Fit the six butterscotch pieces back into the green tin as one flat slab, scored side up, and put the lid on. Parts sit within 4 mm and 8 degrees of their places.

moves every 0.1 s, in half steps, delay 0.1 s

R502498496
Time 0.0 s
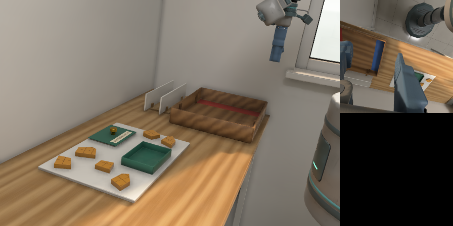C519 R588542529500600499464500407090e609410466

B505500500
B517500500
B531500500
B537500500
B532500500
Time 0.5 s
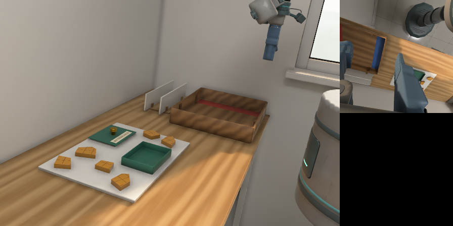C519 R581542532500600499464499407090e603410469

B518500500
hold
R515492493
hold
hold
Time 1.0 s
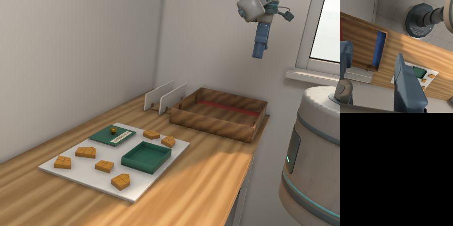C519 R575542534500600499464499407090e596410471

hold
hold
hold
hold
R500502496
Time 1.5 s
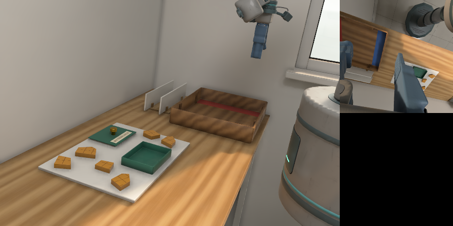C519 R574542534500600499464499407090e595410472

R500512498e498516504
R500524498e498528502
R502532496e500540500
R502540496e498544502
R502550496e497548508
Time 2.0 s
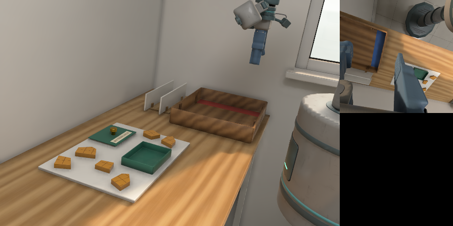C519 R574549534500600499464499407090e595415472

R500550498e495548510
R500542498e498544504
R500538496e500542502
R502538496e500542502
R502538496e500544502
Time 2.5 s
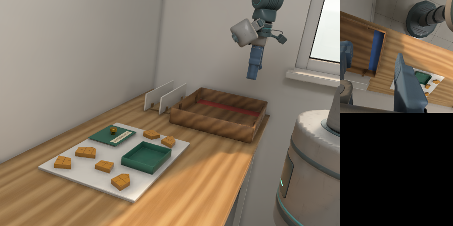C519 R574562534500600499464499407090e595429473

R502540498e500544502
R502540498e498544502
R500538498e500544502
R500538496e500544500
R500542496e498546502
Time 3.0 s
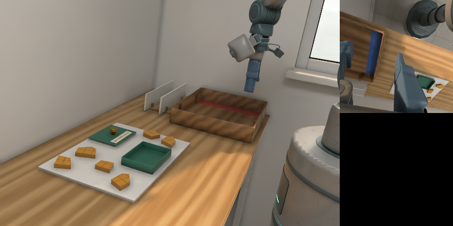C519 R574572534500600499464499407090e595438473

R502542496e498546504
R502538498e500544502
R502540498e500544502
R502542498e498546504
R500540496e498544502
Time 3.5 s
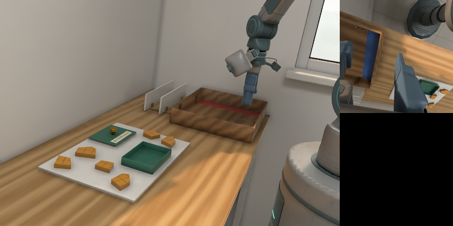C519 R574584534500600499464499407090e595449473

R500536498e500542500
R500530496e500540496
R502520498e502532494
hold
R502500498
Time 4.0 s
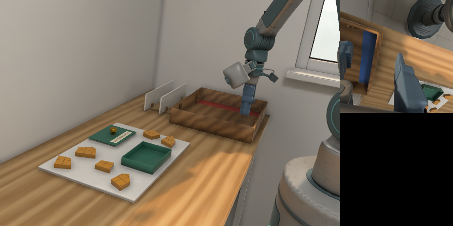C519 R574592534500600499464499407090e595459472

hold
hold
hold
R485500491500498500471
R465504482
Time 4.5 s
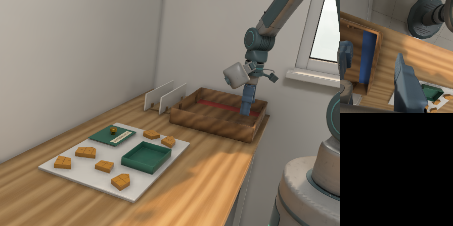C519 R574592534500600499464499407090e595460472

R434508467498496500500
R411512456496494502500
R393512451496492504500
R389514448498492504500
R387514446498492502500
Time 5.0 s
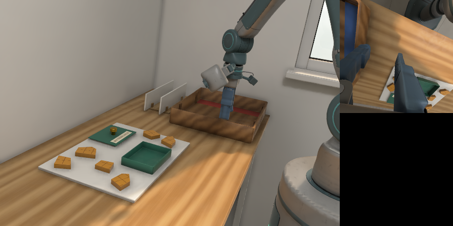C519 R553595525500600497469497405061e586461471

R387514446496492504500
R387514446496490504500
R387514446496490504500
R385514446496492504500
R385514446496492504500
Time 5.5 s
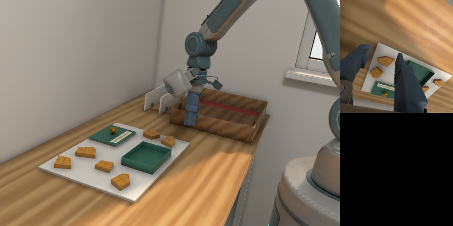C519 R523600512500600494477494403061e571466469

R387514446496492504500
R387514446496492504500
R387514448496492504500
R387514448496492504500
R387512446496492504500
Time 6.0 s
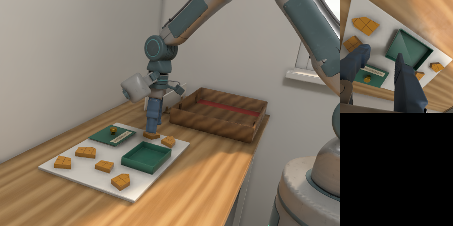C519 R493604499500600491484491402061e554475466

R387512446496490502500
R387512448496492502500
R387512448496492504500
R391512451496492504500
R401510453496492502500
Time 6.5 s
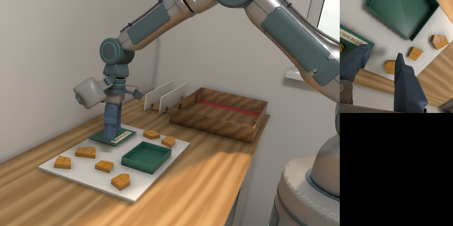C519 R463608486500599487492487401061e537490461

R426508465496494502500
R451504477
R479500491
hold
hold
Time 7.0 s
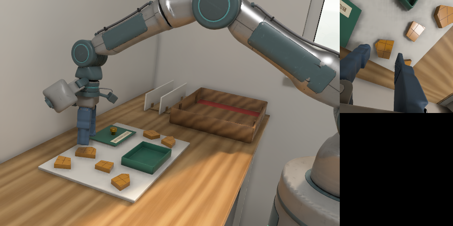C519 R448610480500599485495485401061e527502458

hold
hold
R502496500
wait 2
R504496498
hold
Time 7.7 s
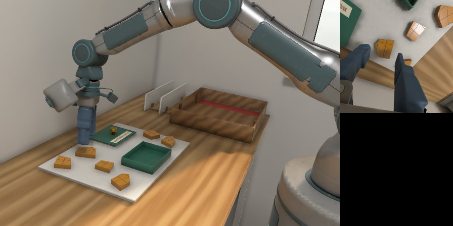C519 R448610480500599485495485401061e527502458

hold
R506522506
R507546511498500502500
R507548509
R504528504
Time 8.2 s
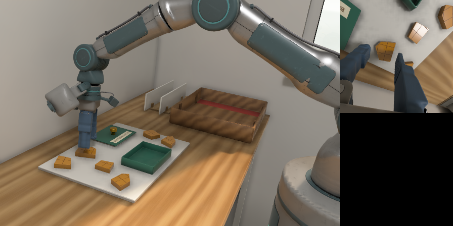C519 R449616481499599484495484401061e526505460

R502514498
R502508498
hold
hold
hold
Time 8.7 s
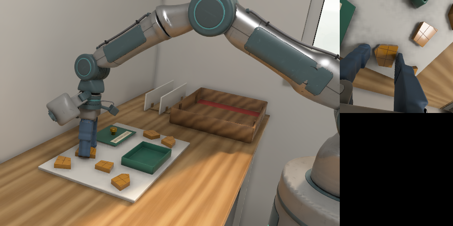C519 R449620481499599484495484401061e525507460

R502498500500500500477
hold
hold
hold
hold
hold
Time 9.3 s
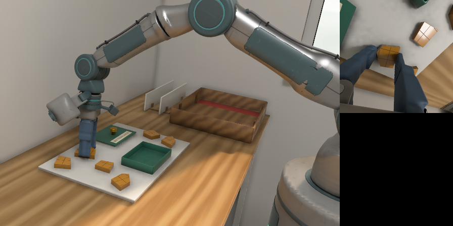C519 R449620482499599484495484401048e525507460

R502490498
R502480498
R508468499500502500500
R518458497498504500500
R538456495494510500500
R565462488488518501500
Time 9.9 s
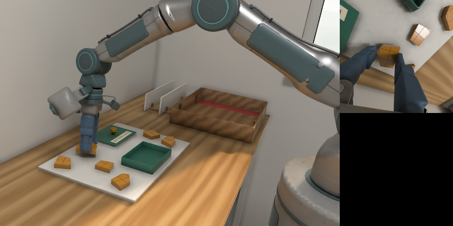C519 R450615481499599484494484402048e527503460

R587474486484524501500
R597484485482526503500
R599492485482526503500
R597496485484526503500
R581498487486522501500
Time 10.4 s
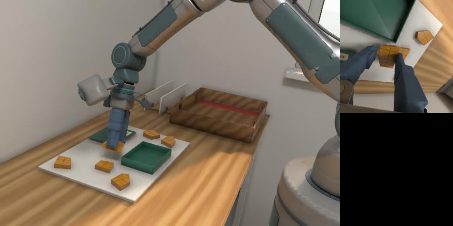C519 R474609477490595470472469409048e544482463

R557498490490514501500
R532498494494508500500
hold
R504498498
hold
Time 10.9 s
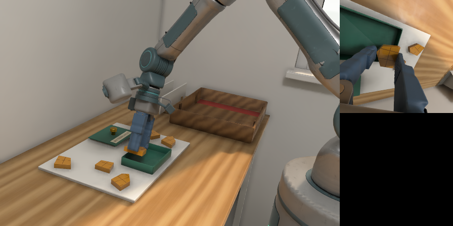C519 R485609475486593466464463415048e548479464

hold
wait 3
R502498496
hold
R502496498
hold
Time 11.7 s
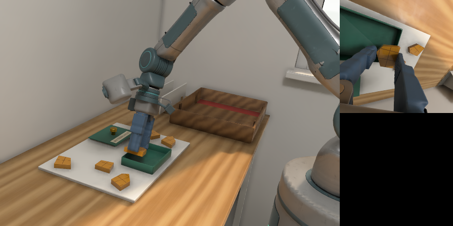C519 R485609475486593466464463414048e548479464

R502498500500500502500
R502502498498498502500
R504506496498496502500
R502512498
R502518498
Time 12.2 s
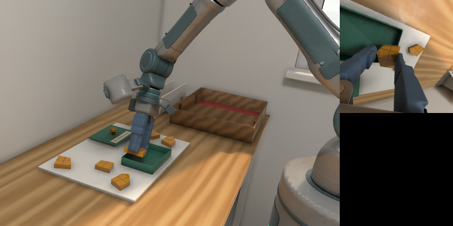C519 R485610475486592464466462414048e548479464

R502518498
R502516498
R502514498
R502510498
R500504498
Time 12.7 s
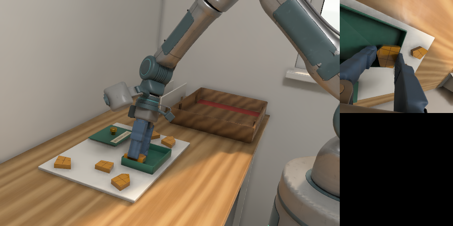C519 R485615475486592464466462414048e546482466

hold
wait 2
R502496500500500500510
R502494498
R497494488
R492496477
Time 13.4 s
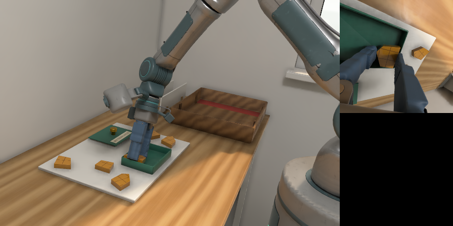C519 R485615475486592464466462414048e546483466

R493496482
R500494494
R502488500
R500480500500502500500
R488472497500510500500
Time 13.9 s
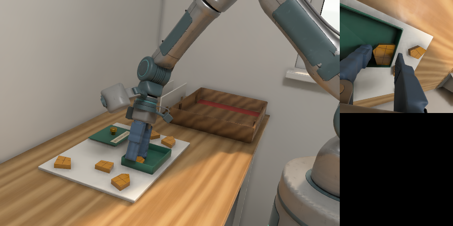C519 R484614472486592464466462414058e545482464

R470468496502524498500
R436474494506548496500
R408484492508572495500
R408496492509582493500
R426502493509586491500
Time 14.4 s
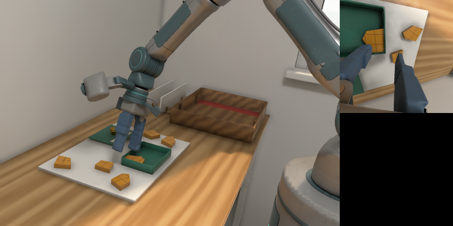C519 R471609472479594474438466429058e544480459

R454504497509586491500
R480506501507586490500
R496510504505586490500
R502514504501588488500
R502514502501578488500
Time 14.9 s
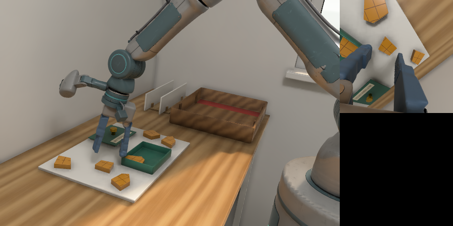C519 R460611472478598497403478493058e539482450

R504508502501558492500
R504504500500534496500
R504500500500514498500
hold
hold
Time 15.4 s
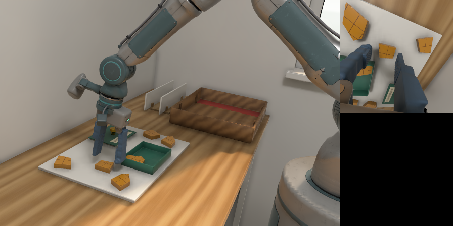C519 R460613472485599505408485537058e536484448

R502514502502500500500
R502528504
R502532504
R502522502
R504512500
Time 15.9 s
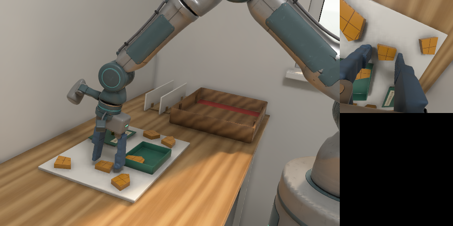C519 R460619473486599506408485537058e534488449

hold
hold
hold
hold
R502496500500500500476
hold
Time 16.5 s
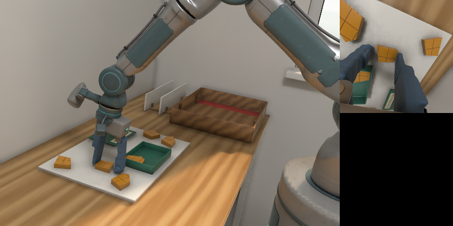C519 R461620473486599506408484537058e533488449

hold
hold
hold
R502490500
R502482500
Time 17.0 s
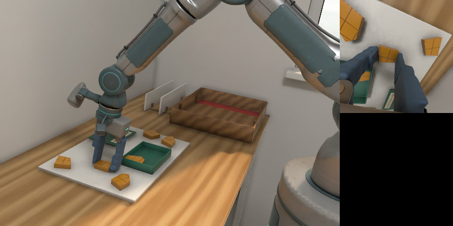C519 R461620473486599506408484537043e534488449

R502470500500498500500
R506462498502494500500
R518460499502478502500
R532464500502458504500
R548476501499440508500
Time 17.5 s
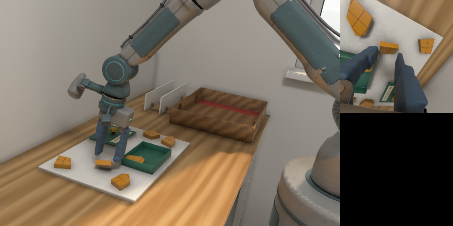C519 R463612473484599505405483526044e537483448

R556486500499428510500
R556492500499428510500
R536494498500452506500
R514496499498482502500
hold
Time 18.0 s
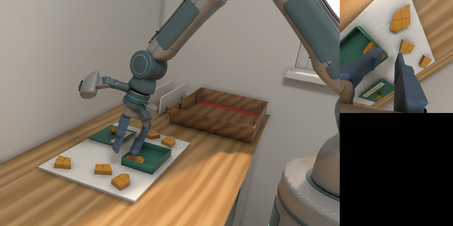C519 R474609472476597495406476476034e547475452

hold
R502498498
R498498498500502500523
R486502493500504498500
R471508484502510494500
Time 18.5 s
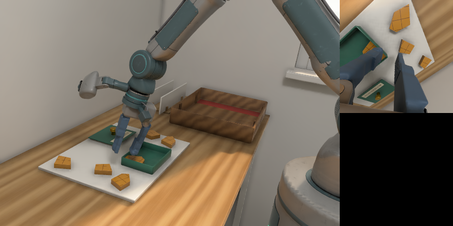C519 R473609472477597494406476477036e547475452

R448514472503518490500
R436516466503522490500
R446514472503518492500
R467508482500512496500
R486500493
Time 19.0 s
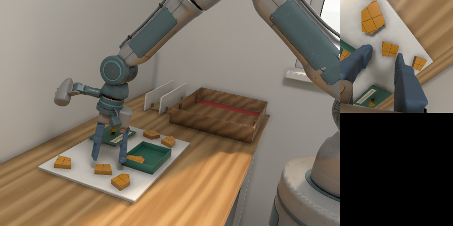C519 R460614466485599499402485491057e537483447

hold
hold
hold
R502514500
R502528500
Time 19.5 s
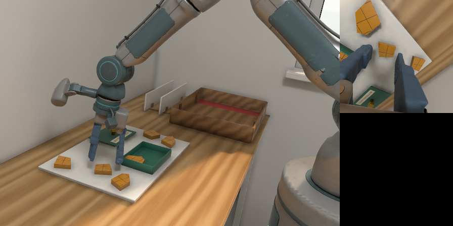C519 R459614466484599499402484492057e536485447

R502532500
R502522500
R504510500
hold
R502498500
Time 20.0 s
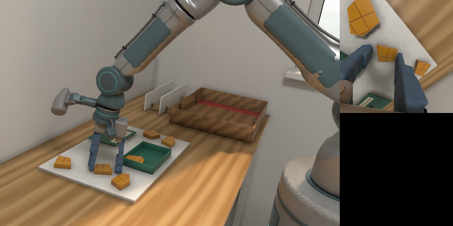C519 R459620466484599499402484492057e533488448

hold
hold
hold
R502498498500500500477
hold
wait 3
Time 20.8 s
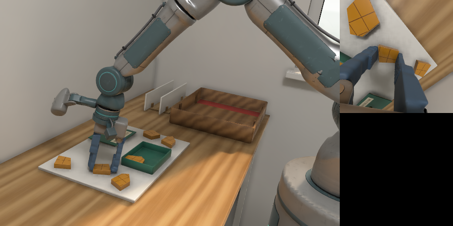C519 R459620466485599499402484492043e533488448

hold
R502490500
R502478500
R508462503500494502500
R518450503500486502500
R538448507500468506500
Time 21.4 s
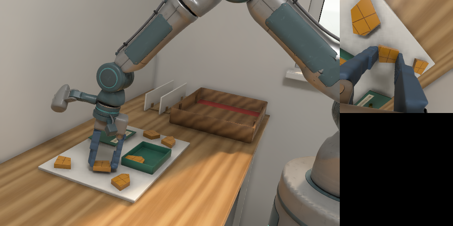C519 R459617466484599499402484491043e535486447

R563456512497446510500
R579472515493430512500
R583486516491428511500
R581498516489428509500
R585504516489424509500
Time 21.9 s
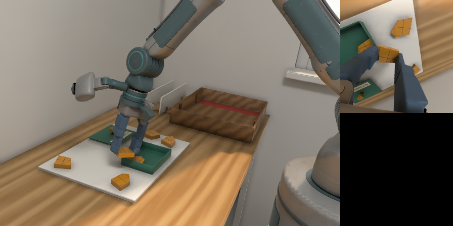C519 R475608468478597486419474447043e547475452

R589508514487424507500
R572506509490440505500
R548504505492460501500
R524502502496478498500
hold
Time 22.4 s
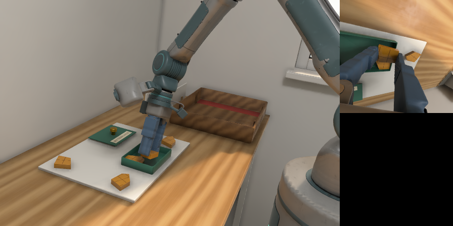C519 R493609471485593467462463415043e553474462

hold
hold
R504500494496498504500
R507504492493496508500
R504512496
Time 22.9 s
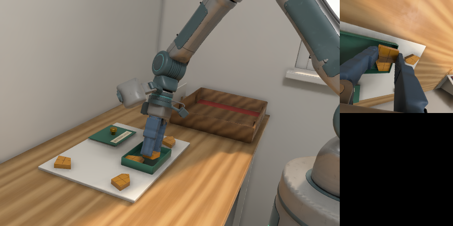C519 R494610471486593465465462414043e553475463

R502518498
R502520498
R502516498
R502512498
R502508498
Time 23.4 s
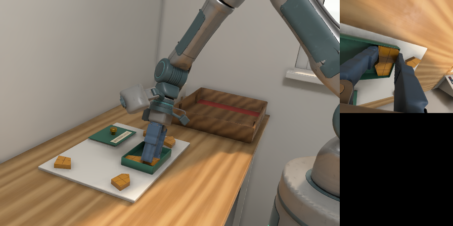C519 R495614471484591463467460415043e551477465

R502504498
hold
hold
hold
R500496500500500500511
R500494498
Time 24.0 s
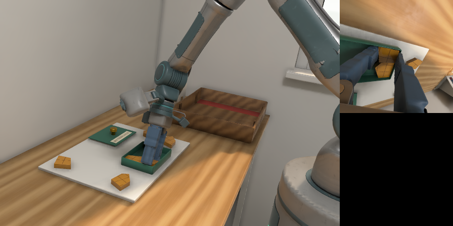C519 R495616471484592463467460415043e550478465

R497494486
R492494475
R493496482
R499494492
R502488500
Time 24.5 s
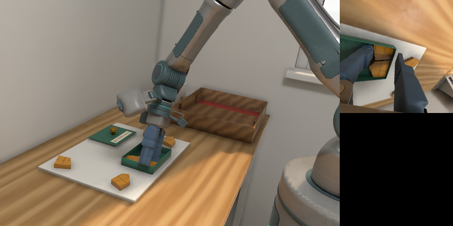C519 R493615468485592463467460415054e549478463

R502480500
R500472498500506500500
R496468494502516498500
R489474489504532498500
R481482487504548496500
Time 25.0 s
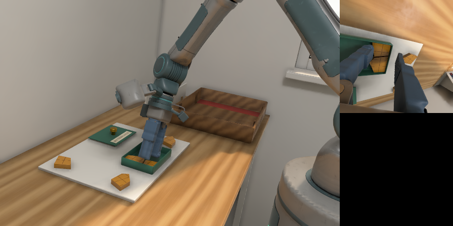C519 R492609467481592466456461419054e553473460

R477492484506560496500
R477498482506564494500
R477502482506566494500
R477502484504566494500
R479502485505566492500
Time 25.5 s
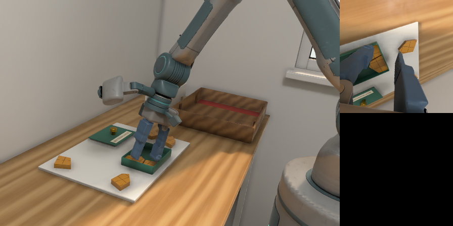C519 R486609463472595485416468455054e553470451

R479502483503564492500
R479500483502562494500
R483500485502560494500
R483502485501558492500
R483506483499560492500
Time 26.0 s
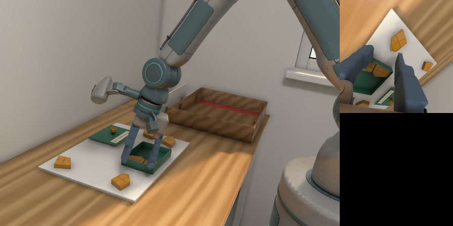C519 R481610460475597500403475501054e551470444

R483508483499562492500
R483510485496562494500
R487510487496554494500
R493508489498538496500
R496504494500522498500
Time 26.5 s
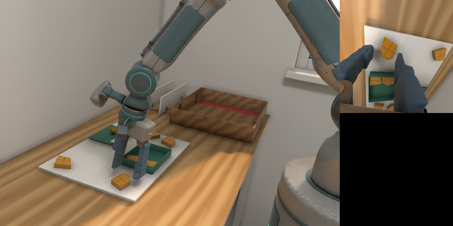C519 R476613456484598508415482550054e544474439

R498500498500510500500
hold
hold
R504498500
hold
hold
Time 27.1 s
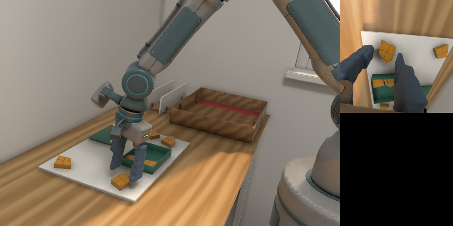C519 R476613455485598509419483556054e543475438

hold
hold
R504514504500500498500
R504528506
R502532506502500498500
R502522502
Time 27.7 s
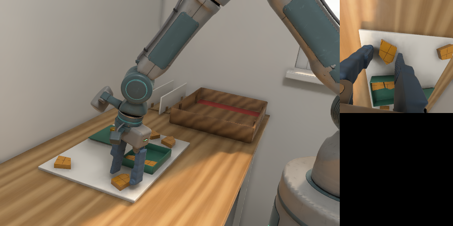C519 R476618456486599509418483555054e541477439

R502510498
hold
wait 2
R502498500500500500475
hold
hold
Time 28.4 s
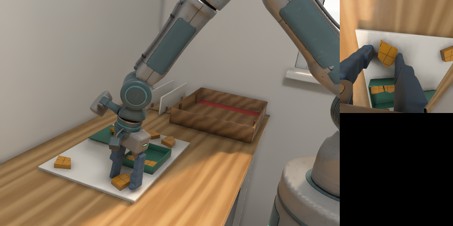C519 R476620456487599510418483555054e539479439

hold
hold
hold
R502492500
R502482500
R502468500500496502500
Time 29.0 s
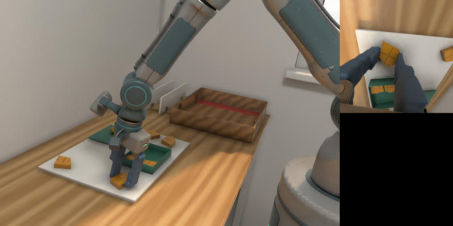C519 R476620456487599510418483555039e539479439

R502458500500486502500
R502458500500466502500
R500466500502440502500
R500478500502424504500
R500488498500422506500
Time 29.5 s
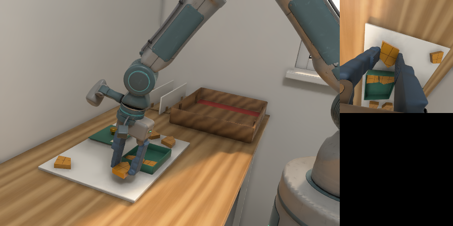C519 R476611456483598507407482533039e545473439

R502494498498422506500
R502496498498420506500
R502496498498420506500
R513496509496418506500
R526494526496414506500
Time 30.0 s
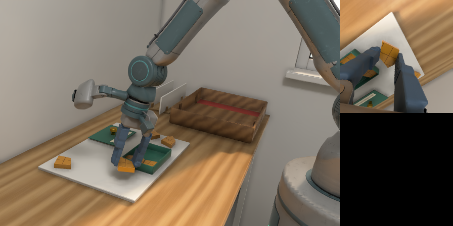C519 R475610455478597492410477464039e547473444

R545494549494412506500
R563496572494408504500
R574500587494414502500
R578504589496428500500
R567504575498450498500
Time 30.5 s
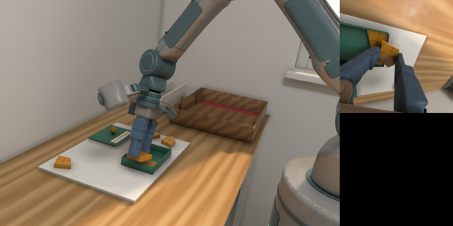C519 R488609469488595473463470412039e550475458

R549502553500472498500
R528502530
hold
hold
hold
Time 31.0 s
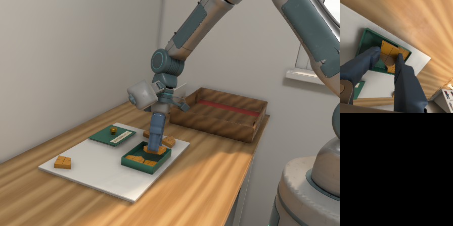C519 R498610482495595469485469406039e552477466

hold
hold
hold
R500496498
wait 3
R502504496502500500500
R503510492506500500500
R502516494
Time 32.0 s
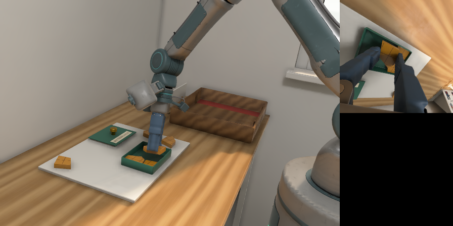C519 R498611481495595470485469406039e552477466

R502518496
R502520498
R500518500
R500512498
R502508498
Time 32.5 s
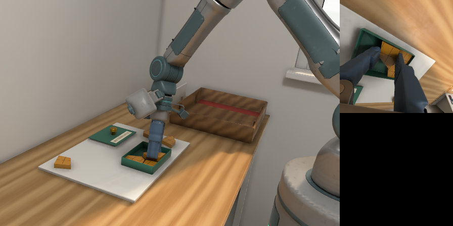C519 R498617481495596472485471405039e549479467

R502504498
hold
hold
hold
R502494498500500500510
R500494496
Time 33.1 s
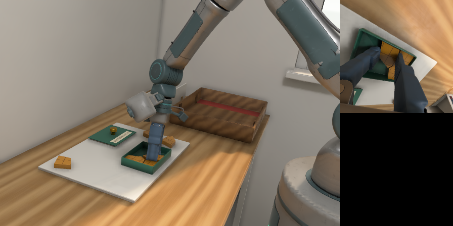C519 R498618481495596472485471405039e549480467

R497494488
R494496478
hold
R500496494
R504488500
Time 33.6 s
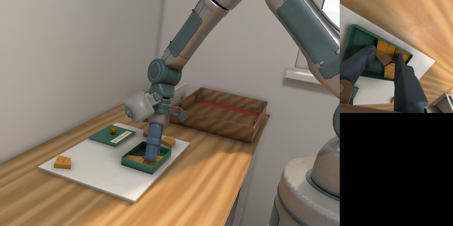C519 R497617478495596472485471405049e549479465

R504480500
R503472510502494500500
R502468526502486500500
R502474554504474500500
R505484580506462500500
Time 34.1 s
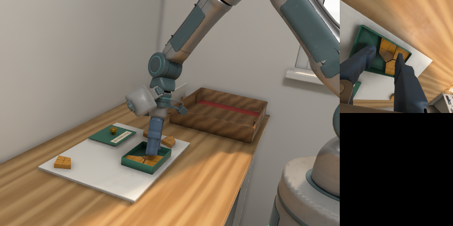C519 R498612481496596472489472405049e551477465

R505494599508454501500
R505500607508452501500
R505504609510450501500
R505506607510450501500
R505508603510452503500
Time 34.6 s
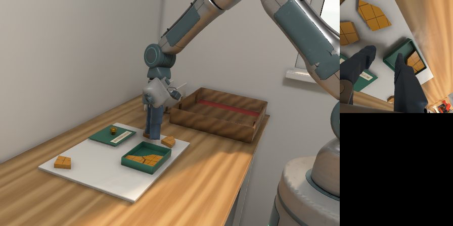C519 R499611506505598479529478407049e550484475

R505510597510454503500
R503508572508466503500
R501504544506478502500
R501500518
hold
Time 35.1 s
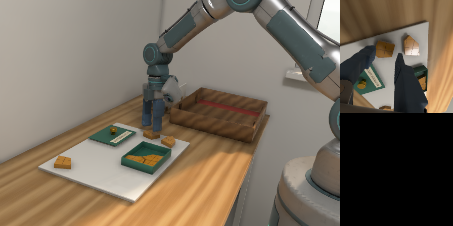C519 R500613528509599486560484421049e549493484

R502498498502500500500
R500498498
R500498498500500500515
R502500498
R502504496
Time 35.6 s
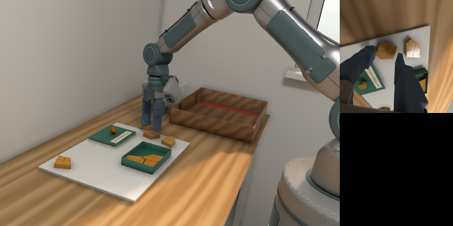C519 R500613529509599488561485422049e549493484

R502508496
R502508496
R504508496
R504508496
R502512498
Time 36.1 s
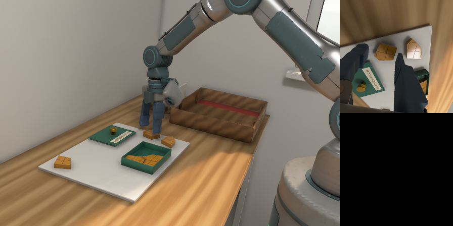C519 R500616529509599487561485422064e549494484

R500516498
R500514498
R500508498
R502502498
hold
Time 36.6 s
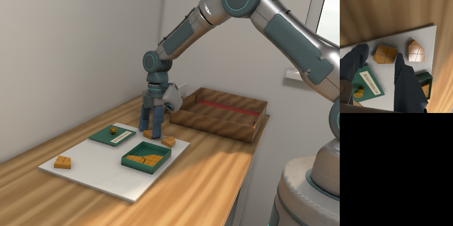C519 R500620529509599487561485422064e548496485

hold
hold
R500498496500500498477
hold
hold
R502496498
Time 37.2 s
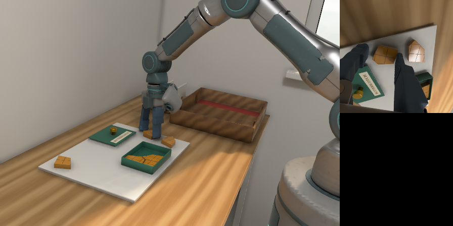C519 R500620529510599487560484422063e547497485

hold
hold
R500492498
R500482498
R503468492500498500500
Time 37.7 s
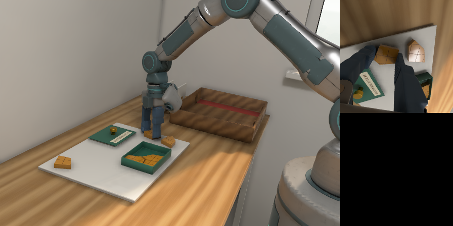C519 R500620529510599487560484422050e548496485

R505458482498494500500
R511456461496484496500
R519462433493474491500
R524472413489466489500
R529482404487460487500
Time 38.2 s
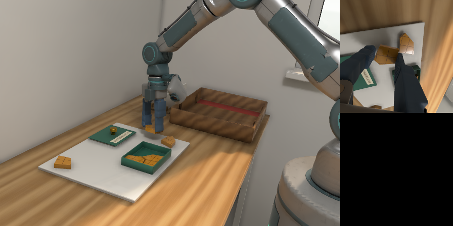C519 R503610519515598485570479432050e549487478

R529492402489458485500
R527498404491460485500
R523498419493468487500
R518498443495478490500
R510498467496488494500
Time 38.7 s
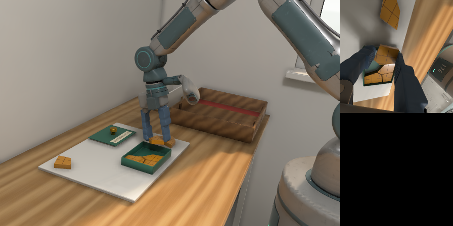C519 R509609496531594485585466461050e546483467

hold
R502496496
hold
hold
R500502498500502496500
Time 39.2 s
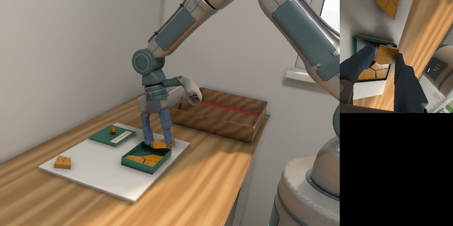C519 R510609493533593485586463464050e546483466

R500506498500504494500
R498512496500504496500
R500518496
R502518498
R502516500
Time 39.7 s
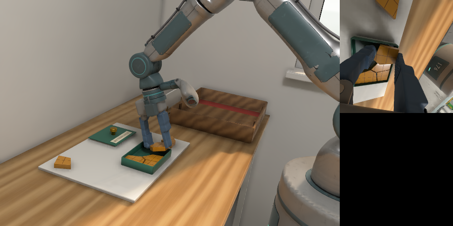C519 R509612493536592484584461462050e543485467

R502514500
R502510498
hold
hold
hold
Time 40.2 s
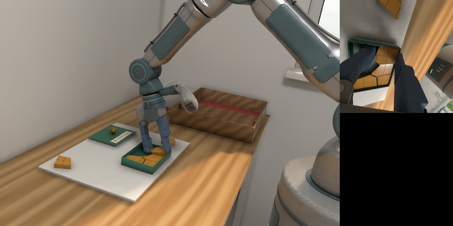C519 R509616493536592484584461462050e542487468

R500496498500500500510
R502496498
R513496493
R523496490
hold
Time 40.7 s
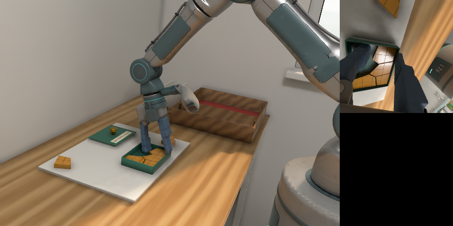C519 R511615492536592484584461462060e543487468

R506494496
R500488498
R498480498
R490472495500496502500
R475468488502492502500
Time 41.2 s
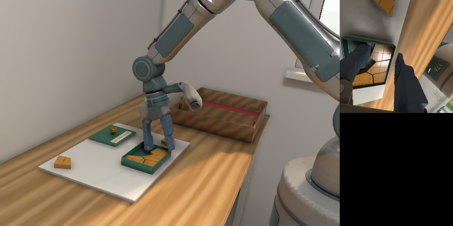C519 R512613492536592484584461462060e544485467

R443474476502484504500
R412484466501474508500
R393496459503468510500
R385502456503466512500
R381504454501466514500
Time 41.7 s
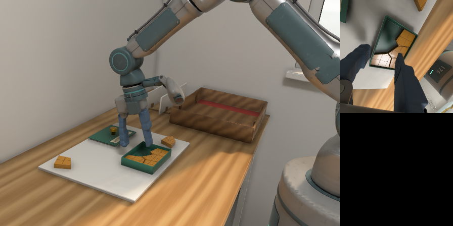C519 R491608485532594493592467480060e539486460

R381504454501466514500
R381506454499464514500
R381510456499464514500
R383512458499466514500
R392514461499470514500
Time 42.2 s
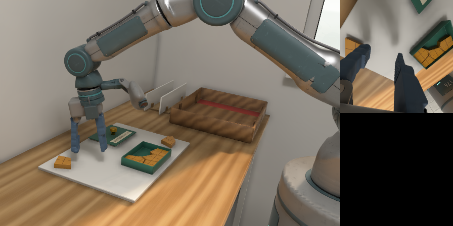C519 R459611474523597501597477511060e526500450

R420512469497476512500
R449508481497484508500
R476500492
hold
hold
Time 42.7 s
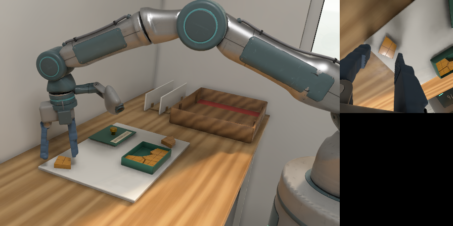C519 R443613468517599503595483526060e518513446

R504498502500500502500
hold
hold
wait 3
R504496502
hold
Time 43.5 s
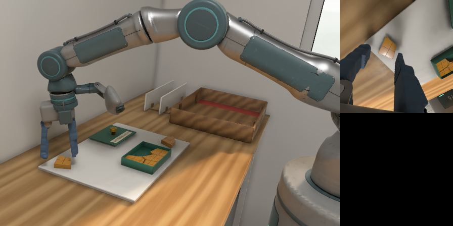C519 R443613468516599503595484526060e519512446

hold
hold
R502514502500500500495
R502528506
R502532504
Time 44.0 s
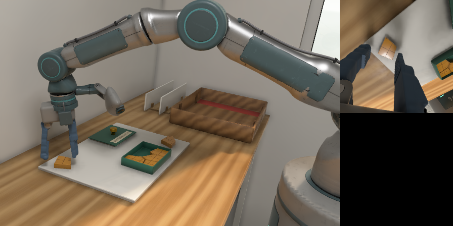C519 R443615468516599503595484526056e518513446

R504524502502500500500
R504512500
hold
hold
R502496500500500500477
hold
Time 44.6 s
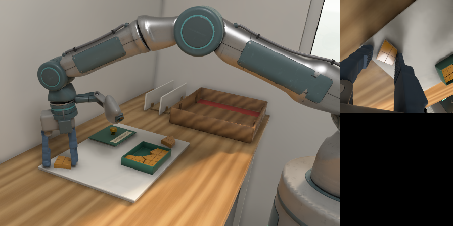C519 R443620469516599504595483526055e517516446

hold
hold
R504496500
R504488500
R504476500
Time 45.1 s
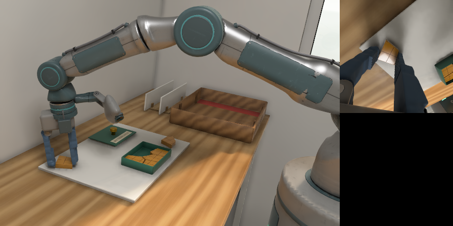C519 R443620469517599504595483526042e517516446

R510464505500508502500
R519456509500520504500
R537460521497542508500
R552472530499564512500
R564484536501578514500
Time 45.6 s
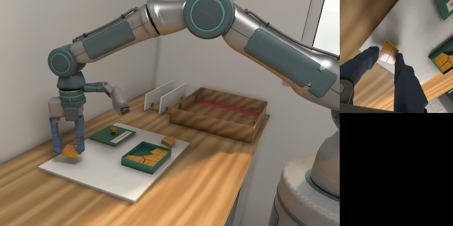C519 R448611472513599501599487504042e521507448

R570492539503582514500
R571496541505584514500
R569498541507584513500
R569496541509584511500
R571496541511586511500
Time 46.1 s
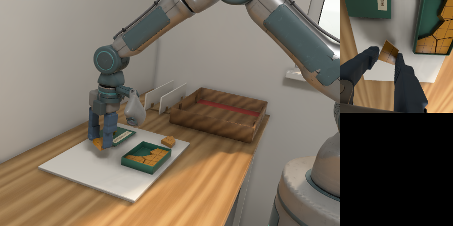C519 R466611482499600502575502434042e535488454

R573498543513586509500
R573500543516584505500
R571504541516582503500
R566504537516576501500
R552504528512558499500
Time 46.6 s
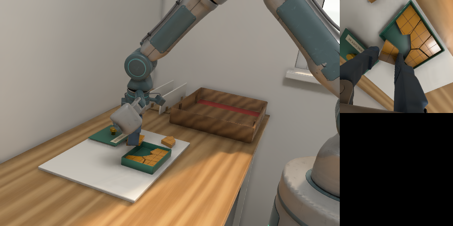C519 R485611493500599516507516402042e544479455

R533500518508538499500
R515498509504518498500
R506498500502506500500
R502498498
hold
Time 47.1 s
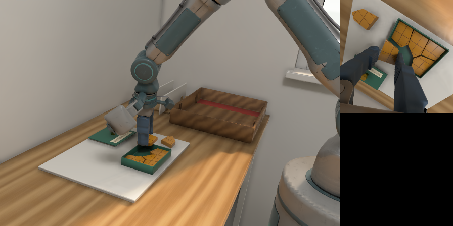C519 R491612496505598520483521404042e545478456

hold
hold
hold
R500498498
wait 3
R502500496498502504500
R500504496498504506500
R502512496498504504500
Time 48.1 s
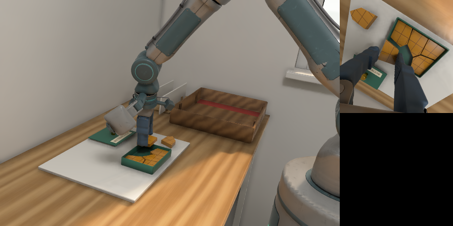C519 R490613496503598520482520404042e545478456

R502520496
R502522498
R502518500
R502512500
R502508498
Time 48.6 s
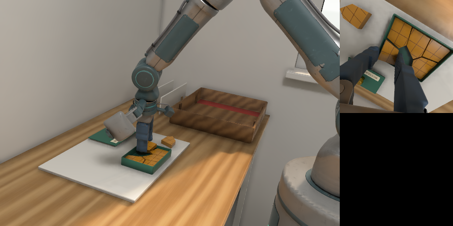C519 R490618496503598519481519404042e543480457

R502504498
hold
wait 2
R500498498500500500514
hold
hold
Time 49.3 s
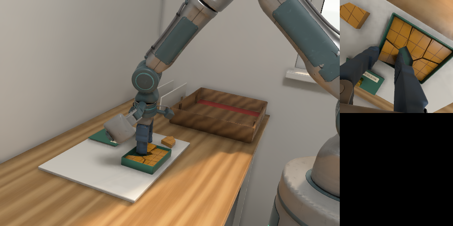C519 R490619496503598519481519404042e542481458

hold
hold
hold
R504498502
R504496504
R504496504
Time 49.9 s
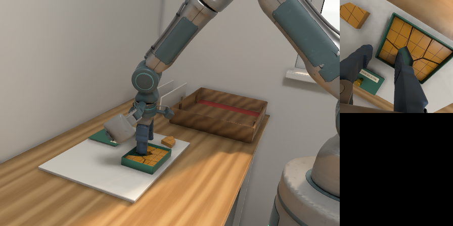C519 R491619496503598519481519404056e542481458

hold
R502492498
R502488498
R502480498500498500500
R504474502498494500500
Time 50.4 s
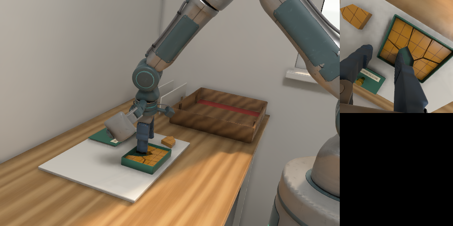C519 R491617496503598519481519404056e543481458

R513472511496482502500
R530476526490462501500
R543484539484444499500
R551492550480434497500
R555498552480428495500
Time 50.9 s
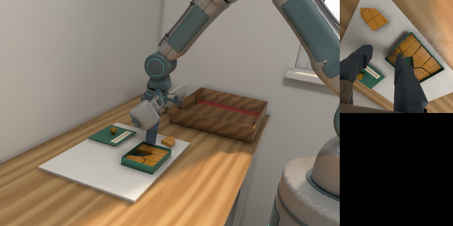C519 R497612502498599510512510401056e550476461

R560502554481422491500
R564504554481418487500
R564504556483418483500
R559502552487426483500
R544500537491446487500
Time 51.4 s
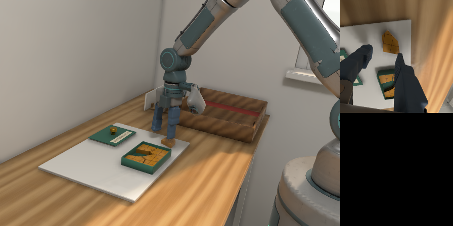C519 R513613517507599492574490434056e556479475

R527498522497466492500
R514496507500484494500
R504496500
hold
hold
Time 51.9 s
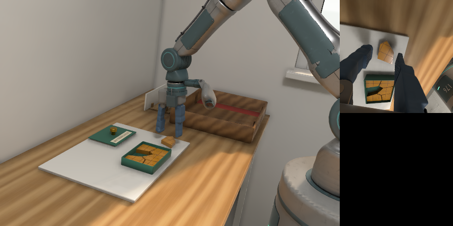C519 R518613521514599491586483452056e556482479

R502514496
R502528494
R502530494
R502522496
R502510498500500500500
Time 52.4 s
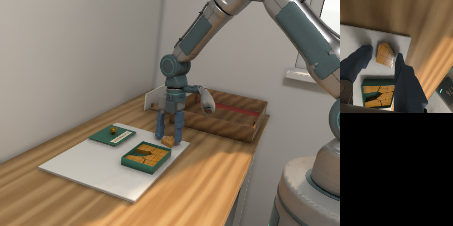C519 R518619521514599491586483452056e555485481

hold
hold
hold
R500498498500500500476
hold
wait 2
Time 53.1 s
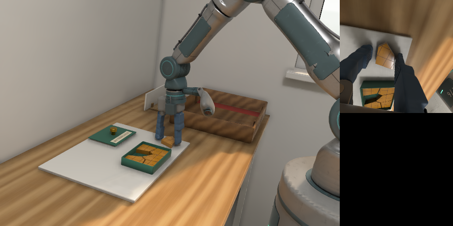C519 R518620521515599491586483452050e554486481

hold
hold
R502492496
R502482496
R497468492500506500500
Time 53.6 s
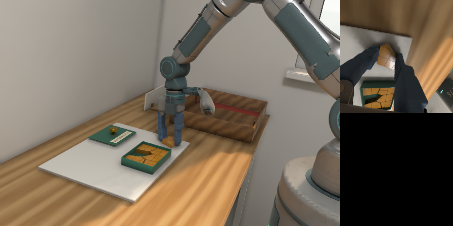C519 R518620521515599491586483452042e554486481

R489458483502516502500
R471458460504536502500
R451468431504560504500
R432480407506580506500
R425490397509592509500
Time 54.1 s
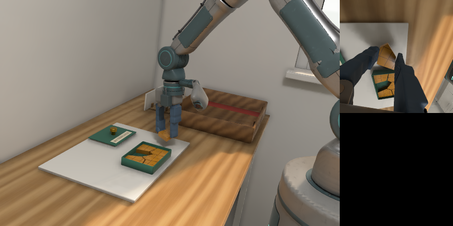C519 R512611513511599490570486431042e555480475

R423498395510596507500
R425504397510592505500
R438504414508578503500
R458502439506554502500
R478500466502530504500
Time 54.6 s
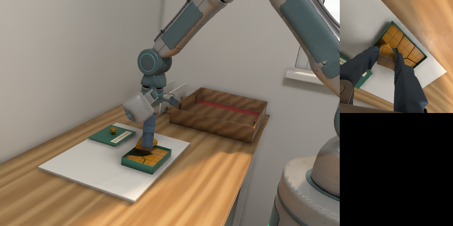C519 R493611488502600496498496400042e548477459

R493500487500512502500
hold
hold
hold
R502502502492502501500
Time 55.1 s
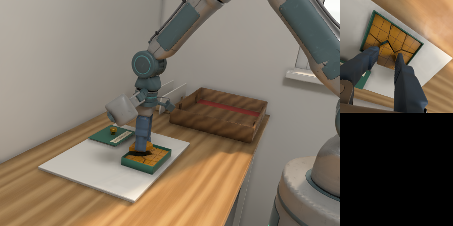C519 R489612484501600497484497401042e547477457

R502506504486504503500
R500510504488504503500
R500512502
R502514498
R502514498
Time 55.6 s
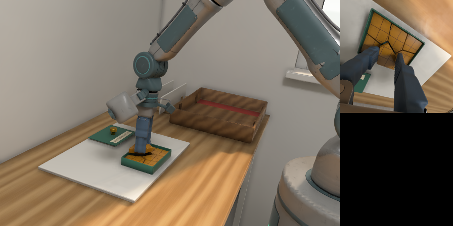C519 R489615485499599490482490402042e546480461

R502510498
R502506498
hold
hold
hold
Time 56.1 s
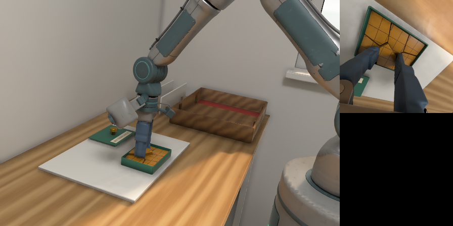C519 R489617485499599490482490402042e545481461

R502498500500500500510
hold
hold
hold
R500492498
R500484498
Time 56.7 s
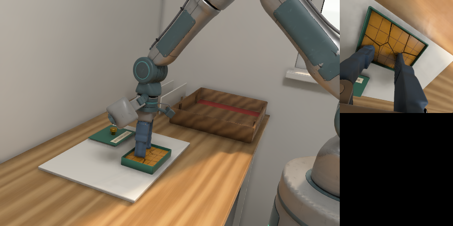C519 R490617485499599490482490402052e545481461

R491476509502498506500
R476468530503494514500
R458470553506490522500
R443478572508486531500
R434488584508484535500
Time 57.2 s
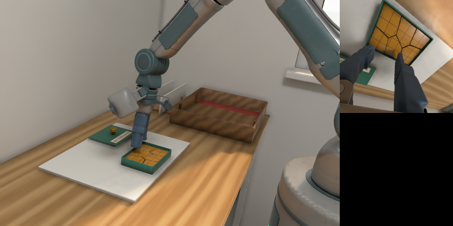C519 R484612491490599492487491401052e548479462

R432492588508484537500
R432496584505484538500
R434498580505486538500
R445498568504488532500
R461496547503492522500
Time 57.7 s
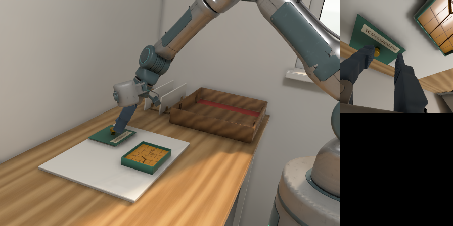C519 R467610513460592493504494400052e547486474

R478496525501496514500
R491496507
hold
hold
hold
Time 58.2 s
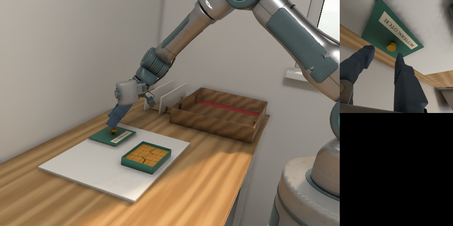C519 R461610520451587492508496400052e547491479

hold
hold
R502498496
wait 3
R500512500502500500484
R500528504
R502532502
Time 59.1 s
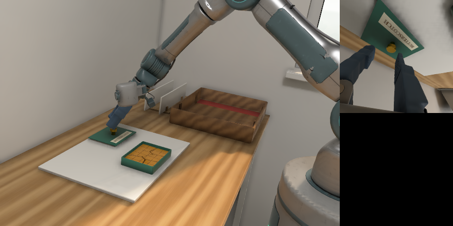C519 R461612520451587493508497400044e547491479

R502524500
R502512498
hold
hold
R502496496
R502496496500500500476
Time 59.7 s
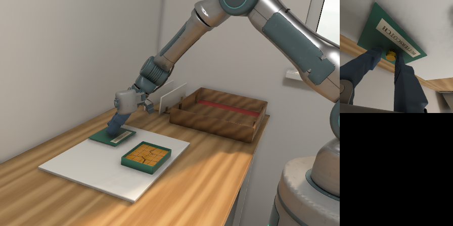C519 R461617521451587493508497400036e545495481

hold
hold
hold
hold
hold
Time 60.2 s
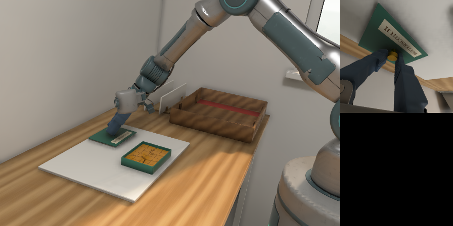C519 R461617521451587493508496400022e545495481

R502496498
R502488498
R502474496
R509460487
R522454471
R541462451
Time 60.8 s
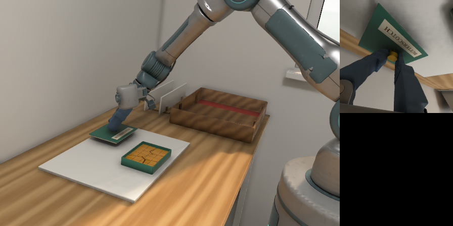C519 R462612519451587493508497400022e547491479

R559474430
R570488417
R574496411
R572502413
R568504418
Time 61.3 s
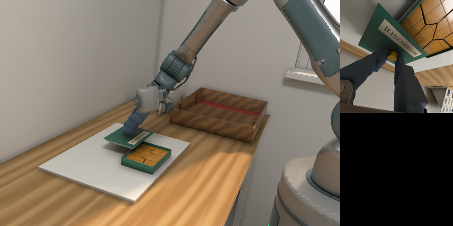C519 R478607500450587494508497400022e555477470

R552504437
R535502458
R517500481
hold
R502498498
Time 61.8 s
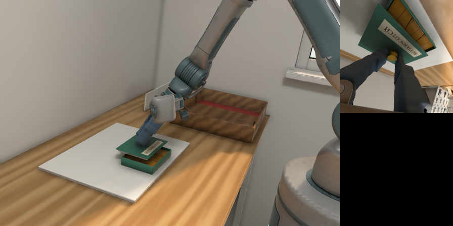C519 R488608489451587493508497400022e559471464

hold
R504498496
R513500487498498500500
R523504480
R523504480
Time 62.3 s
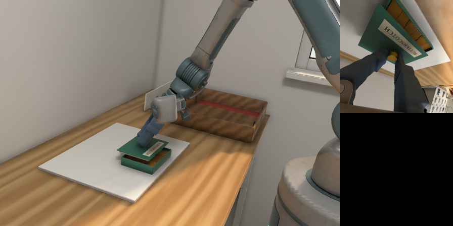C519 R489609487451587492509496401022e559471464

R517502483498500500500
R509504489
R504506494
R502508498
R502508498
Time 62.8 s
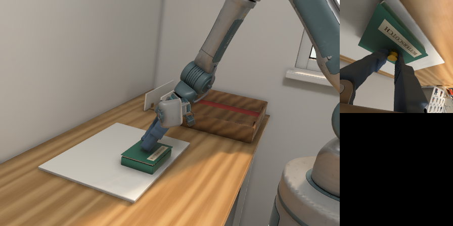C519 R492611484451587491509495401022e559470464

R502508498
R502506498
hold
hold
R502502498500500500523
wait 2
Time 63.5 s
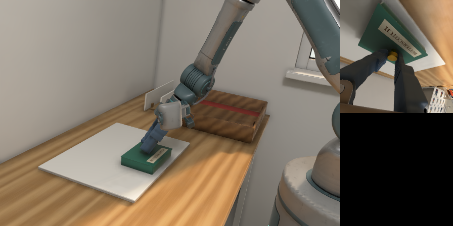C519 R492612484451587491509495401022e558471464

hold
hold
hold
R502494498
R502484496
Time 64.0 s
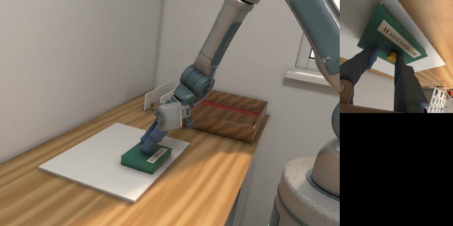C519 R492612484451587491509495401045e558472465

R505468492
R513448489
R523434488
R537420480
R550414475
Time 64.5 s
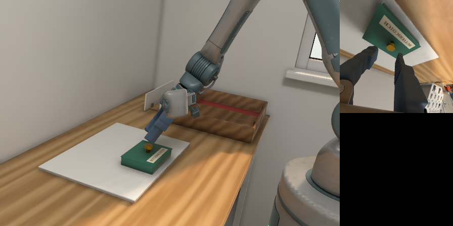C519 R495601482451587491509495401045e565465460

R562414470
R566422468
R560438468
R550452473
R535470482
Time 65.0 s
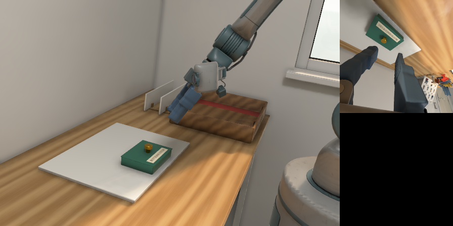C519 R511581475450586491509495401045e587452445

R523482488
R513492493
hold
hold
hold
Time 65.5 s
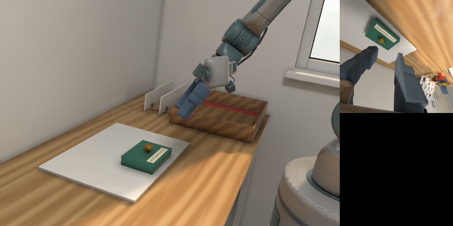C519 R515578473451587491509495401045e594450440

hold
hold
hold
hold
hold
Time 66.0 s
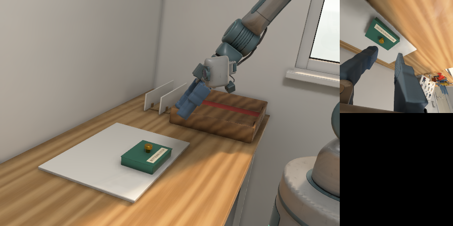C519 R515578473451587491509495401045e594450440

hold
hold
hold
hold
hold
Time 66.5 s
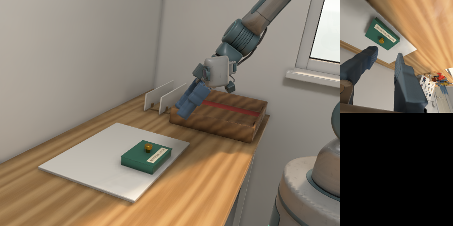C519 R515578473451587491509495401045e594450440

done
